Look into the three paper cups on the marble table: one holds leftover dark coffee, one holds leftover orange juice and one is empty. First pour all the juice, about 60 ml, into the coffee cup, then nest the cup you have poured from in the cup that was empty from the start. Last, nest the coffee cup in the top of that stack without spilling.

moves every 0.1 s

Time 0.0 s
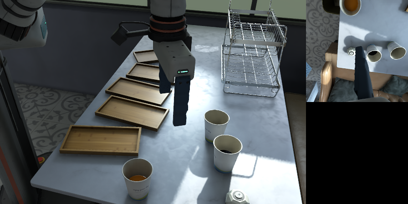C535 R509581376500600500480500598096e448528408

R499499501
R498500500500501500500
R497501498501505499500
R496503494504513497500
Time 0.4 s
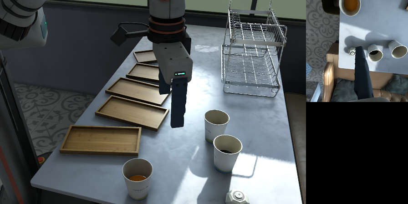C535 R509582375501600502486499599096e448528407

R495506489507522495500
R493510485510529495500
R491513482513536495500
R491517481517542495500
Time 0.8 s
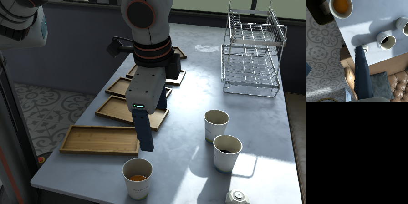C535 R506587367514598516533480592096e443532399

R490521481521546497500
R489525482524549500500
R490528485527551502500
R491531489530550504500
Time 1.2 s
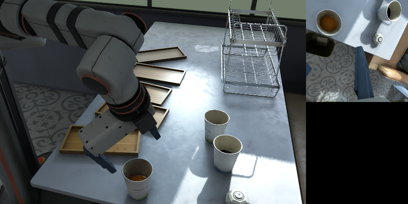C535 R502599359534587535584455531096e435543388

R491533493532547507500
R493534497532543509500e485534486
R495532501532539509500e485534488
R496530504530534509500e490531493
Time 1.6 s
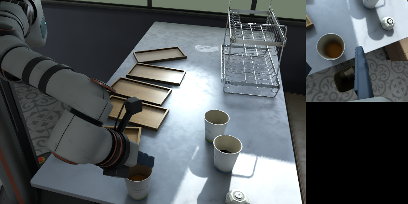C535 R500613357551571548584471454096e429557382

R497526505527528509500e493526495
R498521507522521507500
R499515507517515506500
R498509505510509504500
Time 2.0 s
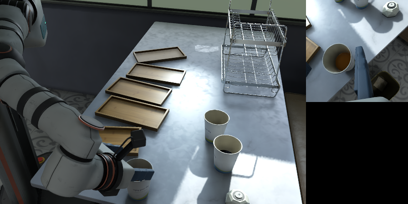C535 R500622359559562553568498426096e427567381

R498503504504503501500
hold
R499499503500500500500
hold
hold
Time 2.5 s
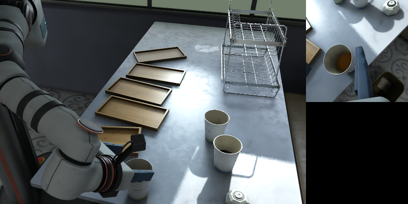C535 R500623359559561553566500425096e427568381

R499501504
R499505505500499500500
R500512508500498500500
R502519511500498500500
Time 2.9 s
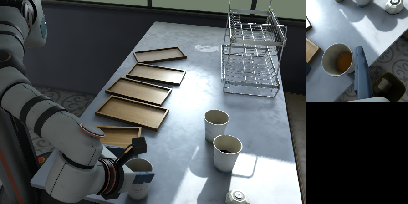C535 R501627361558561554568500427096e426571381

R503521511
R502518510499499500500
R501513508
R499509506500500500487
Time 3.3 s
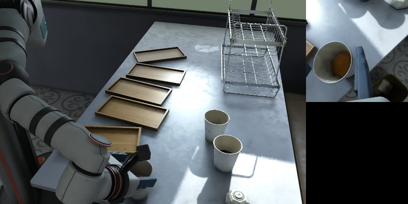C535 R502635364558561555569500427096e426578382

R497504505
R495501506500500500464
R494499507
R494498507
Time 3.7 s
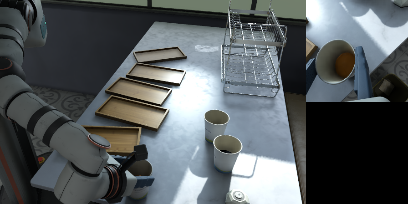C535 R500636366558561555569500427072e425575381

R496499506
R497499504
hold
hold
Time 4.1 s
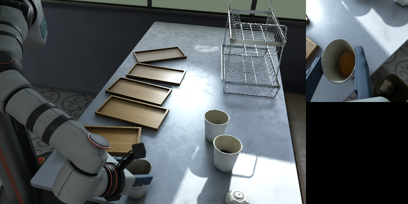C535 R500636366558561555569500427062e425572380

hold
hold
hold
R499498502499499500500
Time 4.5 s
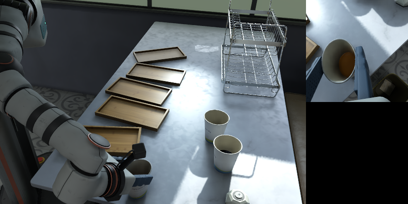C535 R500636366557561555569500428062e425572380

R500495501499497499500
R501492501499495498500
R504490503499493497500
R512487505499495498500
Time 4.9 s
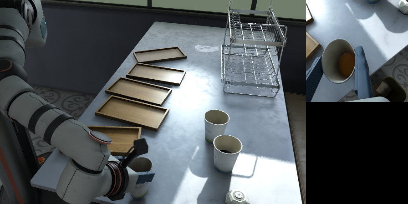C535 R501633366555560558574497433062e426576381

R522484507
R534481508500503500500
R543480509500508500500
R548480510500512500500
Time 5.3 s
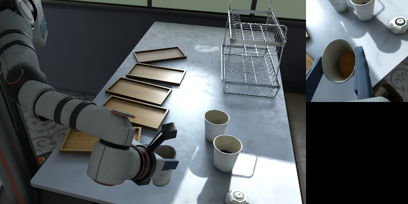C535 R517624370558560555570497429062e434582386

R549481509500515499500
R549484507498517499500
R546488505496517498500
R541491502492515496500
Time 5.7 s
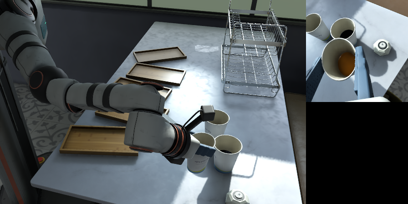C535 R536619372568561540554495416061e444585392

R535493500488513496500
R529495498485510496500
R524496497483508497500
R519498497483507498500
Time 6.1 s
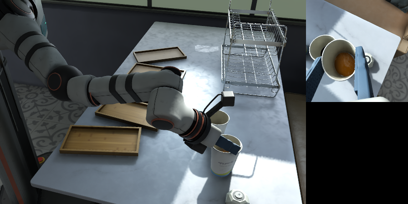C535 R551617371576564513539471412061e450589400

R515499498483506499500
R511499498484506499500
R508498499486505499500
R504498500491503500500
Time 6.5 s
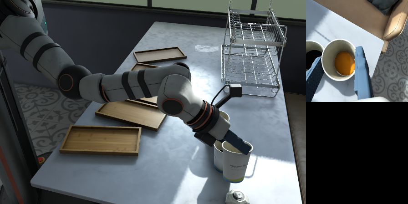C535 R556616370577564493532452418061e454592406

R502498501495501500500
R500499500497501500500
hold
hold
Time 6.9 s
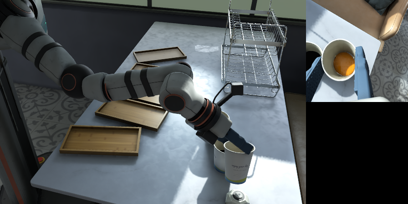C535 R557616370577563490531449420061e455593408

hold
hold
R497499502
R496498502
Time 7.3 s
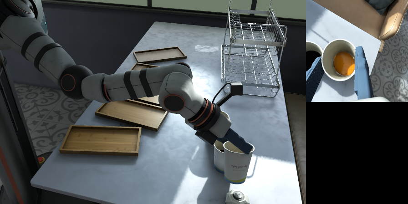C535 R557616370577563490531450420061e455593408

hold
hold
hold
R496499501501499500500
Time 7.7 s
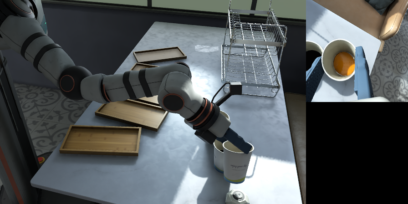C535 R556616370577563490531450420061e454593407

R492499500502499499500
R487500499504499499500
R484500498506499499500
R481501498507499499500
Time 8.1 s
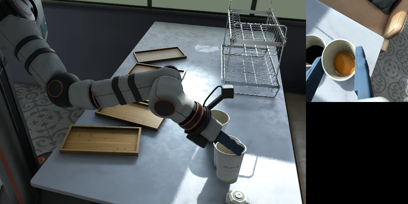C535 R551617369578563496532455416061e448595402

R479503499508498499500
R479506500509498499500
R481508501509498499500
R483509501509498499500
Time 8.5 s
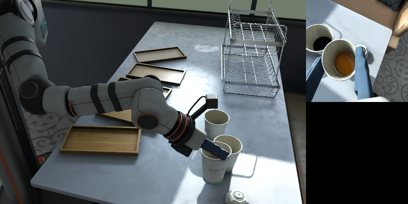C535 R543620369578562506534466412061e437593391

R485511501508498500500
R487513501507498500500
R490514501507498499500
R492515501505499499500
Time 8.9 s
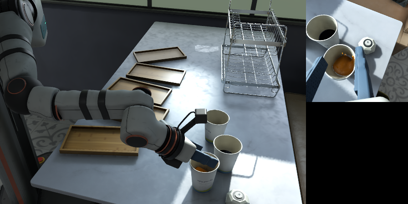C535 R538626369579560515535476410060e431589387

R495514502503499500500
R497508502
hold
hold
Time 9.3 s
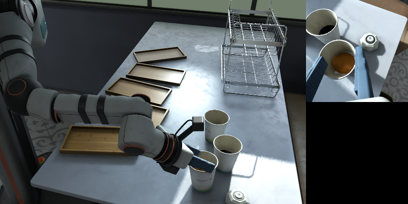C535 R537629369578560517536478409060e430590387

hold
hold
hold
hold
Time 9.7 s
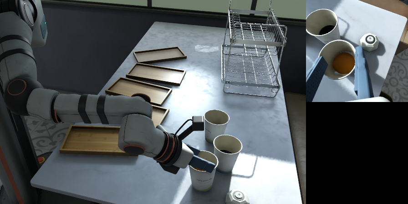C535 R537629369578560517536478410060e430590387

hold
hold
R499499501501500500500
R500498500504502501500
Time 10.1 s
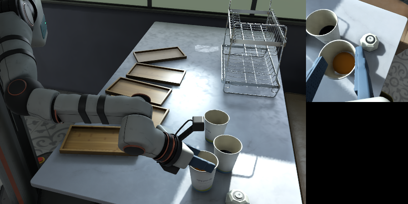C535 R537629369578560517536479409060e431590387

R501498499507504502500
R502498497510506503500
R503498496513507504520
R503499497512507504500
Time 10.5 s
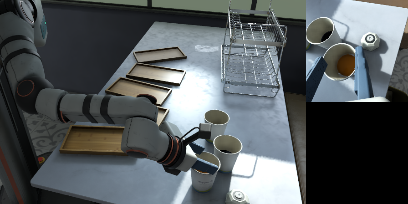C535 R538629367577561520528497404068e435591390

R502500499509505503535
R501501500506503502500
R500501500503502501500
hold
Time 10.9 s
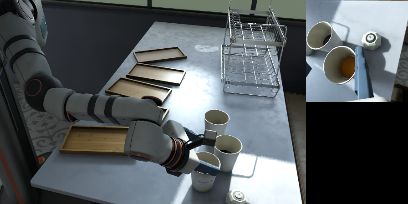C535 R539629367576561522524505403096e439591392

hold
hold
R499503501
R499507501
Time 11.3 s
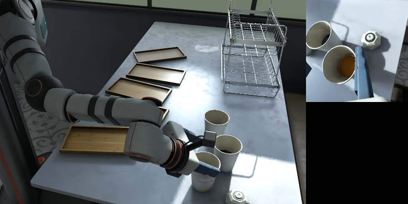C535 R539630367576561522524505403096e440591393

R499512501
R499514501
R499511502
R498508504500500500487
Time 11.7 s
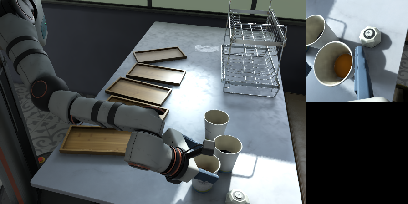C535 R539636367576561522524505403096e442593395

R497503505
R497500507500500500463
R497498508
R497499508
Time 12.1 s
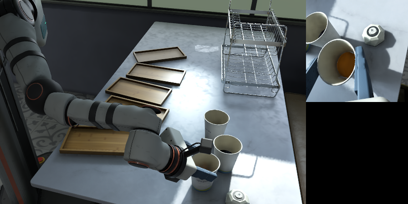C535 R539637369576561522524505403067e439594394

hold
R499499503
hold
hold
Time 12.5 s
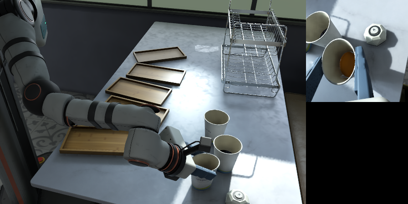C535 R538637370576561522524505403061e437594393

hold
hold
hold
hold
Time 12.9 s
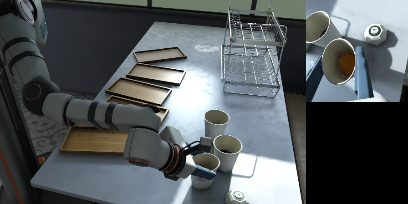C535 R538637370576561522524505403061e437594393

R500499502
hold
hold
hold
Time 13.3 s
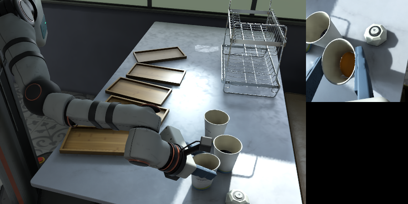C535 R539637370576561522524505403061e438595393

R499497501
R499495501
R499492501497500500500
R500491500494499500500
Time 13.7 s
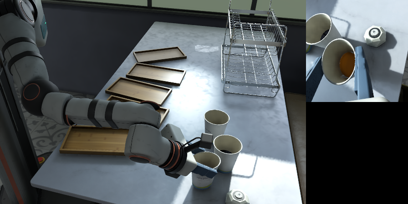C535 R539635370576562520524502403061e437594392

R501490500491498500500
R502490500487498499500
R502490500484498499500
R502490500483498500500
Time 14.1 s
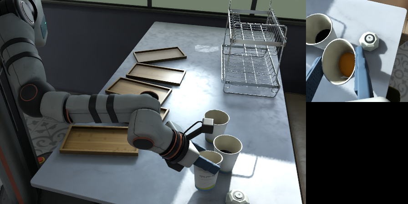C535 R540631369576565509527482406061e435594392

R503491501484498500500
R503493501485498499500
R502494501489498499500
R500496501493499500500
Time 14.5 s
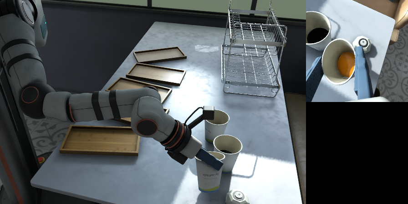C535 R541628369576565498530463412061e435596393

R500498501496500500500
hold
hold
hold
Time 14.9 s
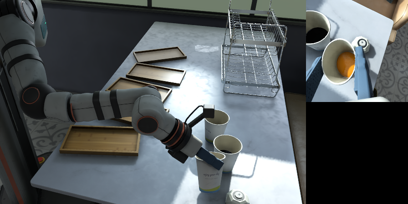C535 R542628369576565497530461413061e435597393

R501496500
R504492499499502500500
R510487497498505500500
R516482497498507500500
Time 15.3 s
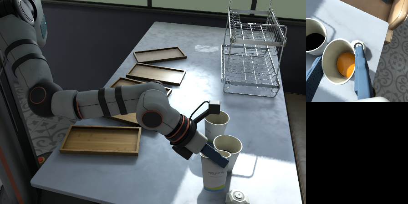C535 R545624368576565492525460412061e439598396

R520479501497508500500
R520480505495507500500
R516485509490503502500
R510490512486499504500
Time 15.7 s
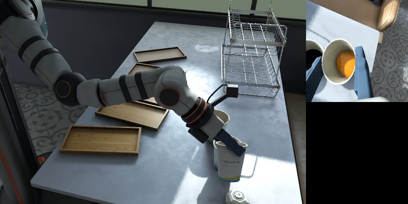C535 R553617370573565480521451416061e451597407

R505494511485497505500
R502496510484496505500
R501498510484495506500
R502498510484495506500
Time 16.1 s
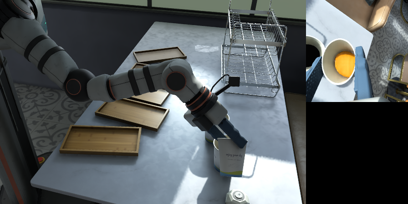C535 R555616374569565469531434432061e455599414

R502498511485495505500
R501498510487496505500
R501498508488497504500
R501498507490497503500
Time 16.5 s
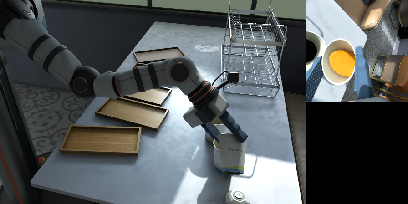C535 R556616378567563460540425448061e457600419

R501497507491498503500
R501497507491498502500
R501497506491498502500
R500498506491497502500
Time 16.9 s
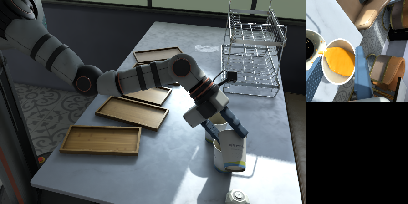C535 R557615380566560455544420459061e458601423

R500497506491497502500
R500498506491498502500
R500498506491498502500
R500498506491497502500
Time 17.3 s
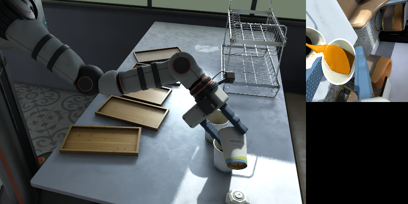C535 R557615383566555449549417474061e458603426

R501498507491497502500
R501498507491498502500
R500499507491497502500
R500499508490497502500
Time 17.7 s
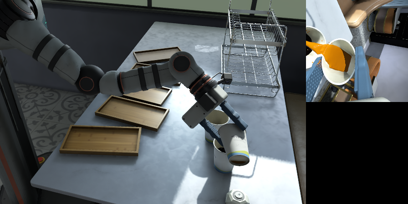C535 R558614386567550445553416488061e458604429

R500498508488497503500
R500498509487496503500
R500499509486496503500
R500499510486496503500
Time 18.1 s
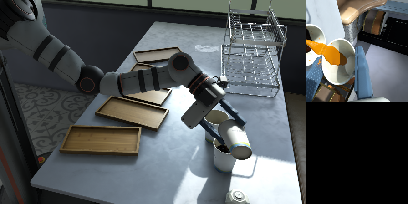C535 R559614389568542440556418505061e457606432

R499500510485496503500
R499500510486496502500
R499500508489497502500
R499499505493498501500
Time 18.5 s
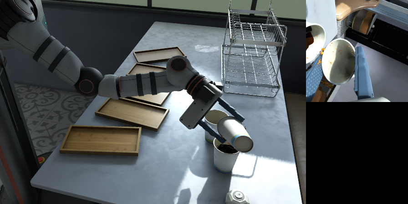C535 R559614393570533436559423525061e455609434

R499499503
hold
hold
hold
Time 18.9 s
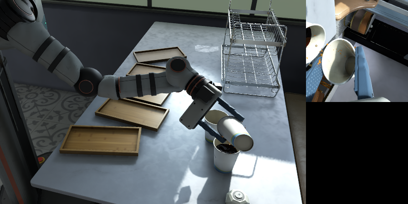C535 R559615393570531436559424527061e455609435

hold
hold
hold
hold
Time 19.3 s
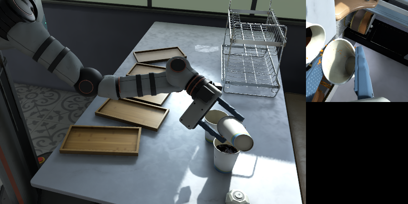C535 R559615393570531436559424527061e455609435

hold
R499499500
hold
hold
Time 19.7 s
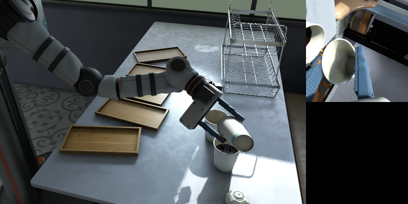C535 R559615393570531436559424527061e455609435

hold
hold
hold
hold
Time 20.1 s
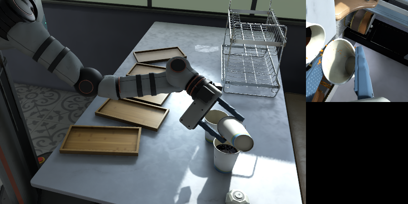C535 R559615393570531436559424527061e455609435

hold
R498498498502501500500
R498497495507502499500
R498496491515503496500
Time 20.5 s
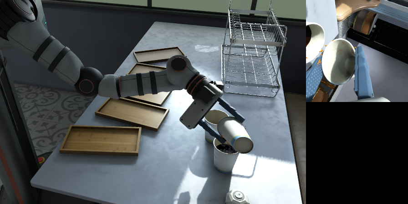C535 R559614392569535437558421520061e456609434

R498495487522505495500
R498495485526506495500
R497495486528506494500
R497494491529505494500
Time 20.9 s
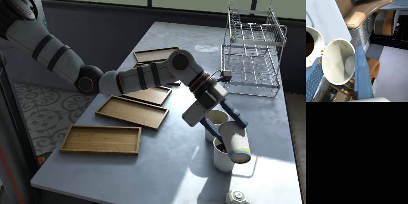C535 R558612385568552449551416481061e458604428

R498492496529504494500
R499491504529503495500
R499490511530502495500
R499489517530501495500
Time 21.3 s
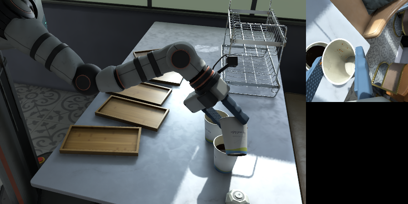C535 R558609387571564469543427447061e459599421

R499489522530500496500
R499492528530499497500
R499494533530498498500
R498497536530497499500
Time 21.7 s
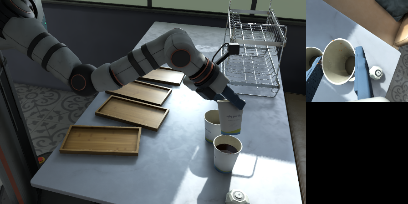C535 R558605400574567505541461418061e458597416

R497502538530496500500
R496507537528496501500
R495511533524497502500
R495510523516498502500
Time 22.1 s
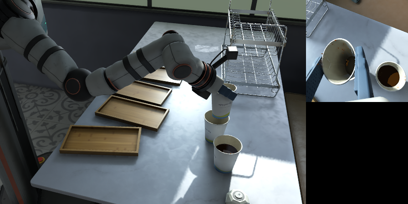C535 R556609414571562533545495411061e455598413

R497507514509499501500
R498504507504499500500
hold
hold
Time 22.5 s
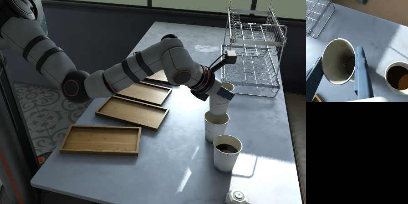C535 R556610417571560537546500411061e454599412

R499499500500500500500
hold
R499503501
R499509501
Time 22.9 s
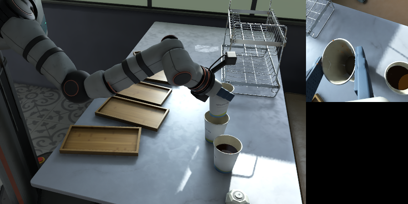C535 R556611417571560537546501411061e454599412

R499516501
R499522501
R498524501
R498523501500501500500
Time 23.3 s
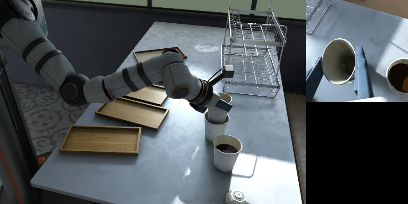C535 R556621417571560537546501411061e452602413

R499520500
R499515500500501500500
R498512501
R498511501
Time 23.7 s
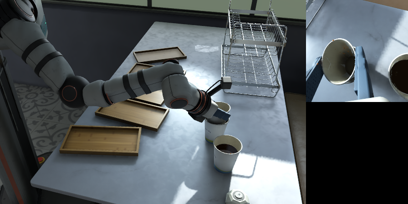C535 R556628417571560536545501410061e451604414

R499507501500501500500
R499503500500501500506
R500501499
R501500497499500500522
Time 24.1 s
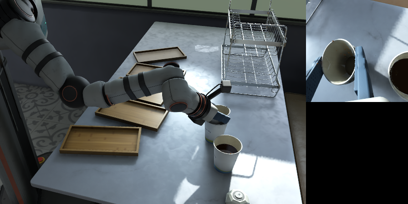C535 R556631416571561535544501410069e451605414

R501499495
R502499494500500500515
R502499493
R502499494
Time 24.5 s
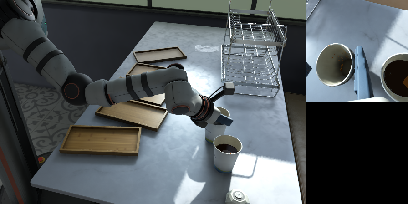C535 R558631413571561535544501410096e453603415

R501499497
hold
hold
R498496501
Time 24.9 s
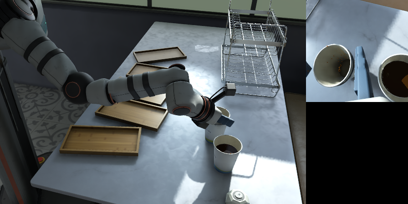C535 R558630413571561535544501410096e453602415

R498491500
R497482496501502499500
R497475489502504498500
R495481475502507497500
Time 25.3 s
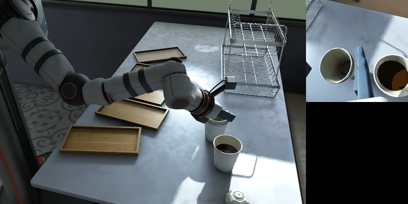C535 R557622409574559533540502408096e452601412

R494491461502508496500
R493500455502508496500
R492505456502508497500
R492506460501508497500
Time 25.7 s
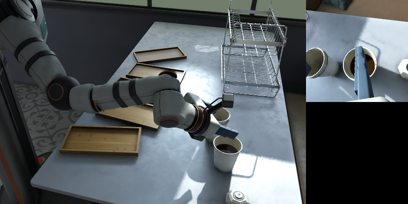C535 R554623389580554525528503404096e447598403

R492506465501507498500
R494504476500505499500
R496502487500503499500
hold
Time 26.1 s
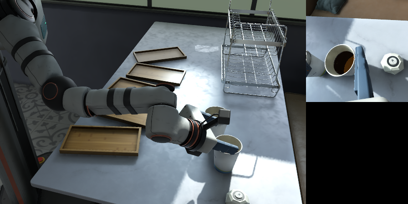C535 R553625380583552521522504403096e446596400

R498499500
R499499501
hold
hold
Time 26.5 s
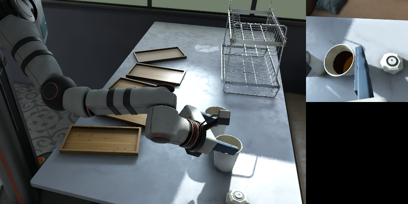C535 R553625380583552521522504403096e446596400

hold
hold
hold
R499499502
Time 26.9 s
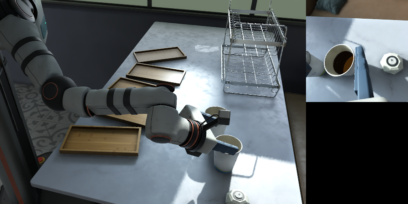C535 R553625380583552521522503403096e446596400

hold
hold
hold
R500502502
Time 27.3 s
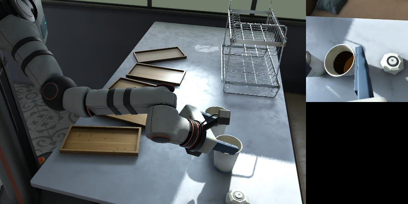C535 R553625380583552521522503403096e446596400

R502506503
R505510505
R506514507
R506514507
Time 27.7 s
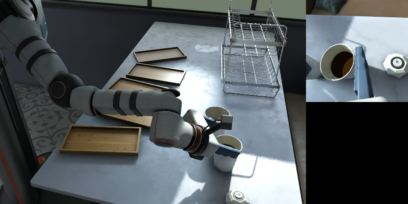C535 R555631382583552521522504403096e449597404

R505512505
R503509505
R501505505500501500487
R498502506
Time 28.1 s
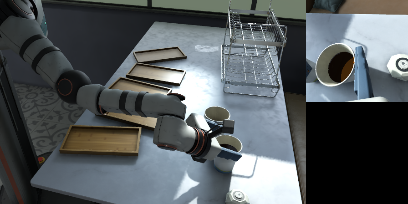C535 R557635384583552520521503402087e452596407

R497500507500500500465
R497498508
R497498508
hold
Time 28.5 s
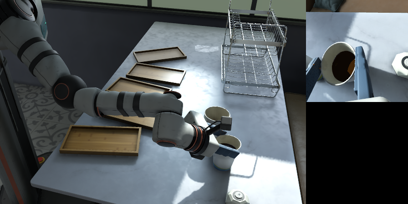C535 R556635387583552520522503402066e450599407

hold
hold
R499499501
hold
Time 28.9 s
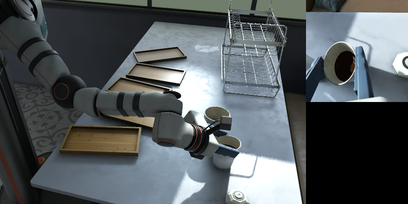C535 R556635387583552520522504402062e449599406

R499499501500500500497
hold
hold
R499496501
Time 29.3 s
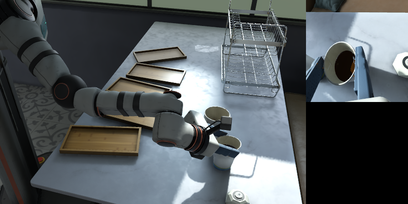C535 R556635387583552521522504402062e450599407

R499492501499500499500
R499487501498499499500
R499485501498498499500
R500485501498498499500
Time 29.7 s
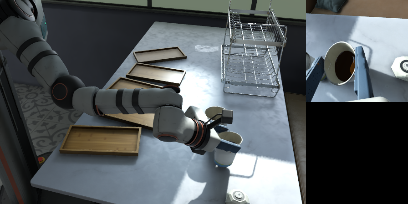C535 R557630387583552521524501403062e449599405

R500489501499498499500
R500493501
hold
hold
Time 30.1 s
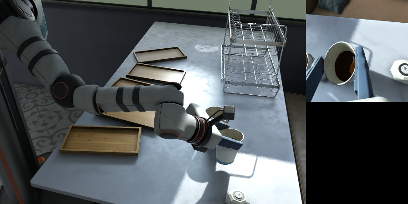C535 R557628387583552522525501403062e450598405

R498499501
R498498501
R499495502
R499491504500499500500
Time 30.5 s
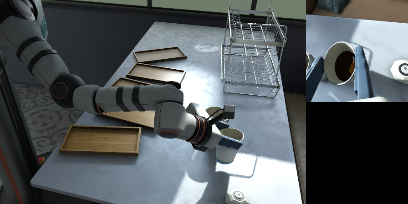C535 R557627387583552522525501403062e449598405

R500482509500497500500
R500473513500495500500
R500466517500494500500
R500462520500493500500
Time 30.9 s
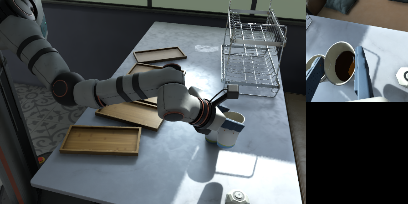C535 R558615393580552528533501405062e450596404

R499463526500492499500
R497468531500492499500
R497478536500492500500
R497488539500491500500
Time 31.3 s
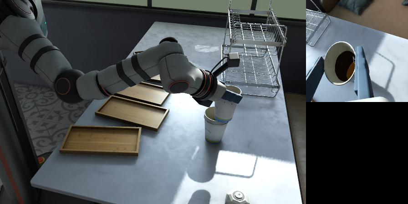C535 R557604404577552536542500409062e452595406

R497499535500492500500
R497505527500494500500
R498505518
R498503510501498499500
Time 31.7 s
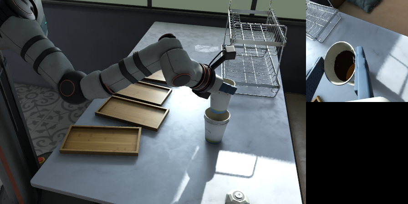C535 R557605416574552543550500413062e453598409

hold
hold
hold
hold
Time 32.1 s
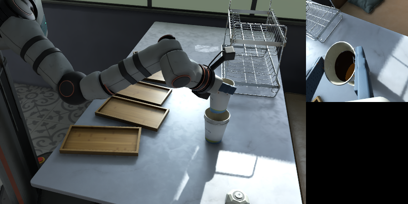C535 R557606417574552544551500414062e452598409

R499503501
R499507501
R499513501499500501500
R499519501499501501500
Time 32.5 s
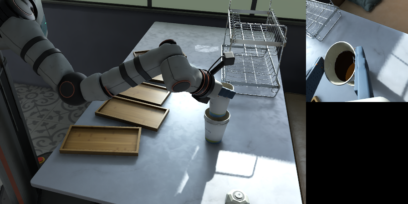C535 R557609417573552544551500414062e452599410

R500522501
R499521501
R498519501
R498516500500501500500
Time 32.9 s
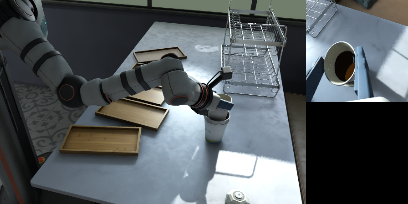C535 R557619417574553543550500414062e451602411

R498513500
R498512501500501500500
R499510501
R499509501
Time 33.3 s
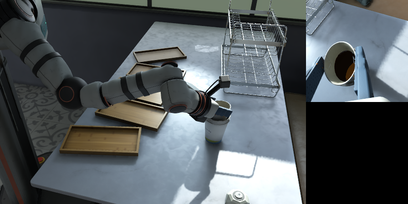C535 R557626417574553542549500413062e450604412

R498506501
R498503500500501500506
R500500499
R501499497500500500521
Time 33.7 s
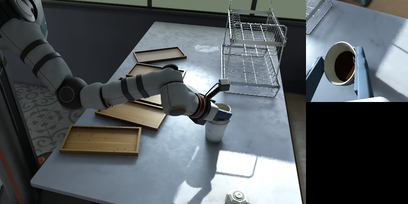C535 R557627417575552541548500412068e450604412

R502499495
R502499494500500500517
R502499494
R502499495
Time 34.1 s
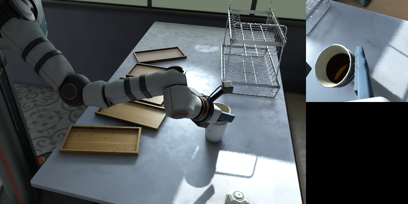C535 R558627414574552541549500413096e452602412

R501499497
hold
R499498501
hold
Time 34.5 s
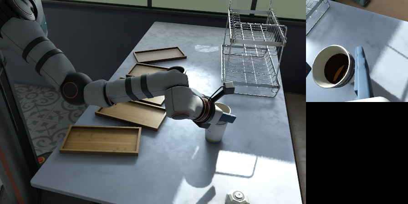C535 R559627413574553541549500413096e453601413

hold
hold
R499499500
hold
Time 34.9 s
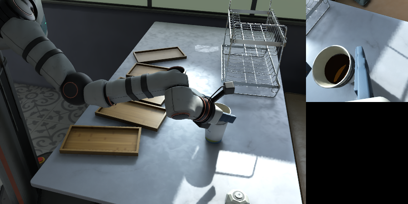C535 R559627413574553541549500413096e453601413

R499499500
hold
hold
R498495500
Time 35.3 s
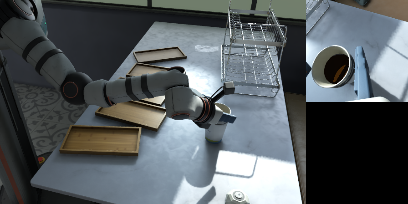C535 R559627413574553541549500413096e453601413

R497489500
R495479500
R493470500
R489464497500499500500
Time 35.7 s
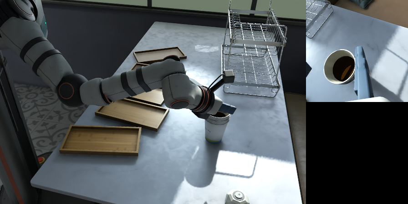C535 R557617412574553541549500413096e451600410

R486462493500497500500
R484464491500496500500
R485468490501496500500
R489477493
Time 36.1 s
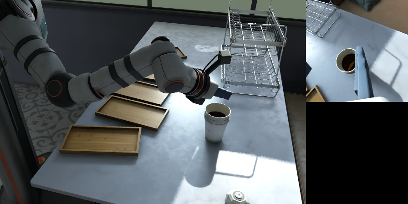C535 R551602408572553545553501415096e448595401

R493486496500498500500
hold
hold
R499499501
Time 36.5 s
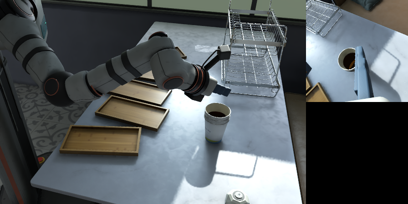C535 R550600407571553546554501416096e448593400

hold
hold
hold
hold
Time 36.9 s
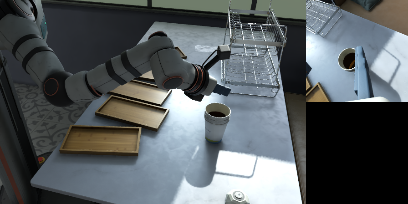C535 R550600407571553546554501416096e447593399

hold
hold
hold
hold
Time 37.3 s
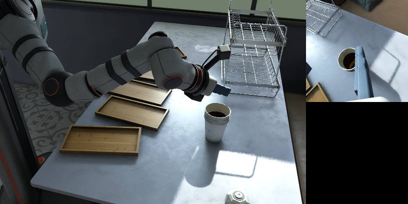C535 R550600407571553546554501416096e447593399

hold
hold
hold
hold
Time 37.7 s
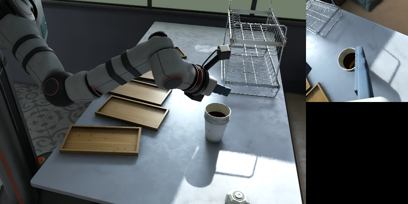C535 R550600407571553546554501416096e447593399

done
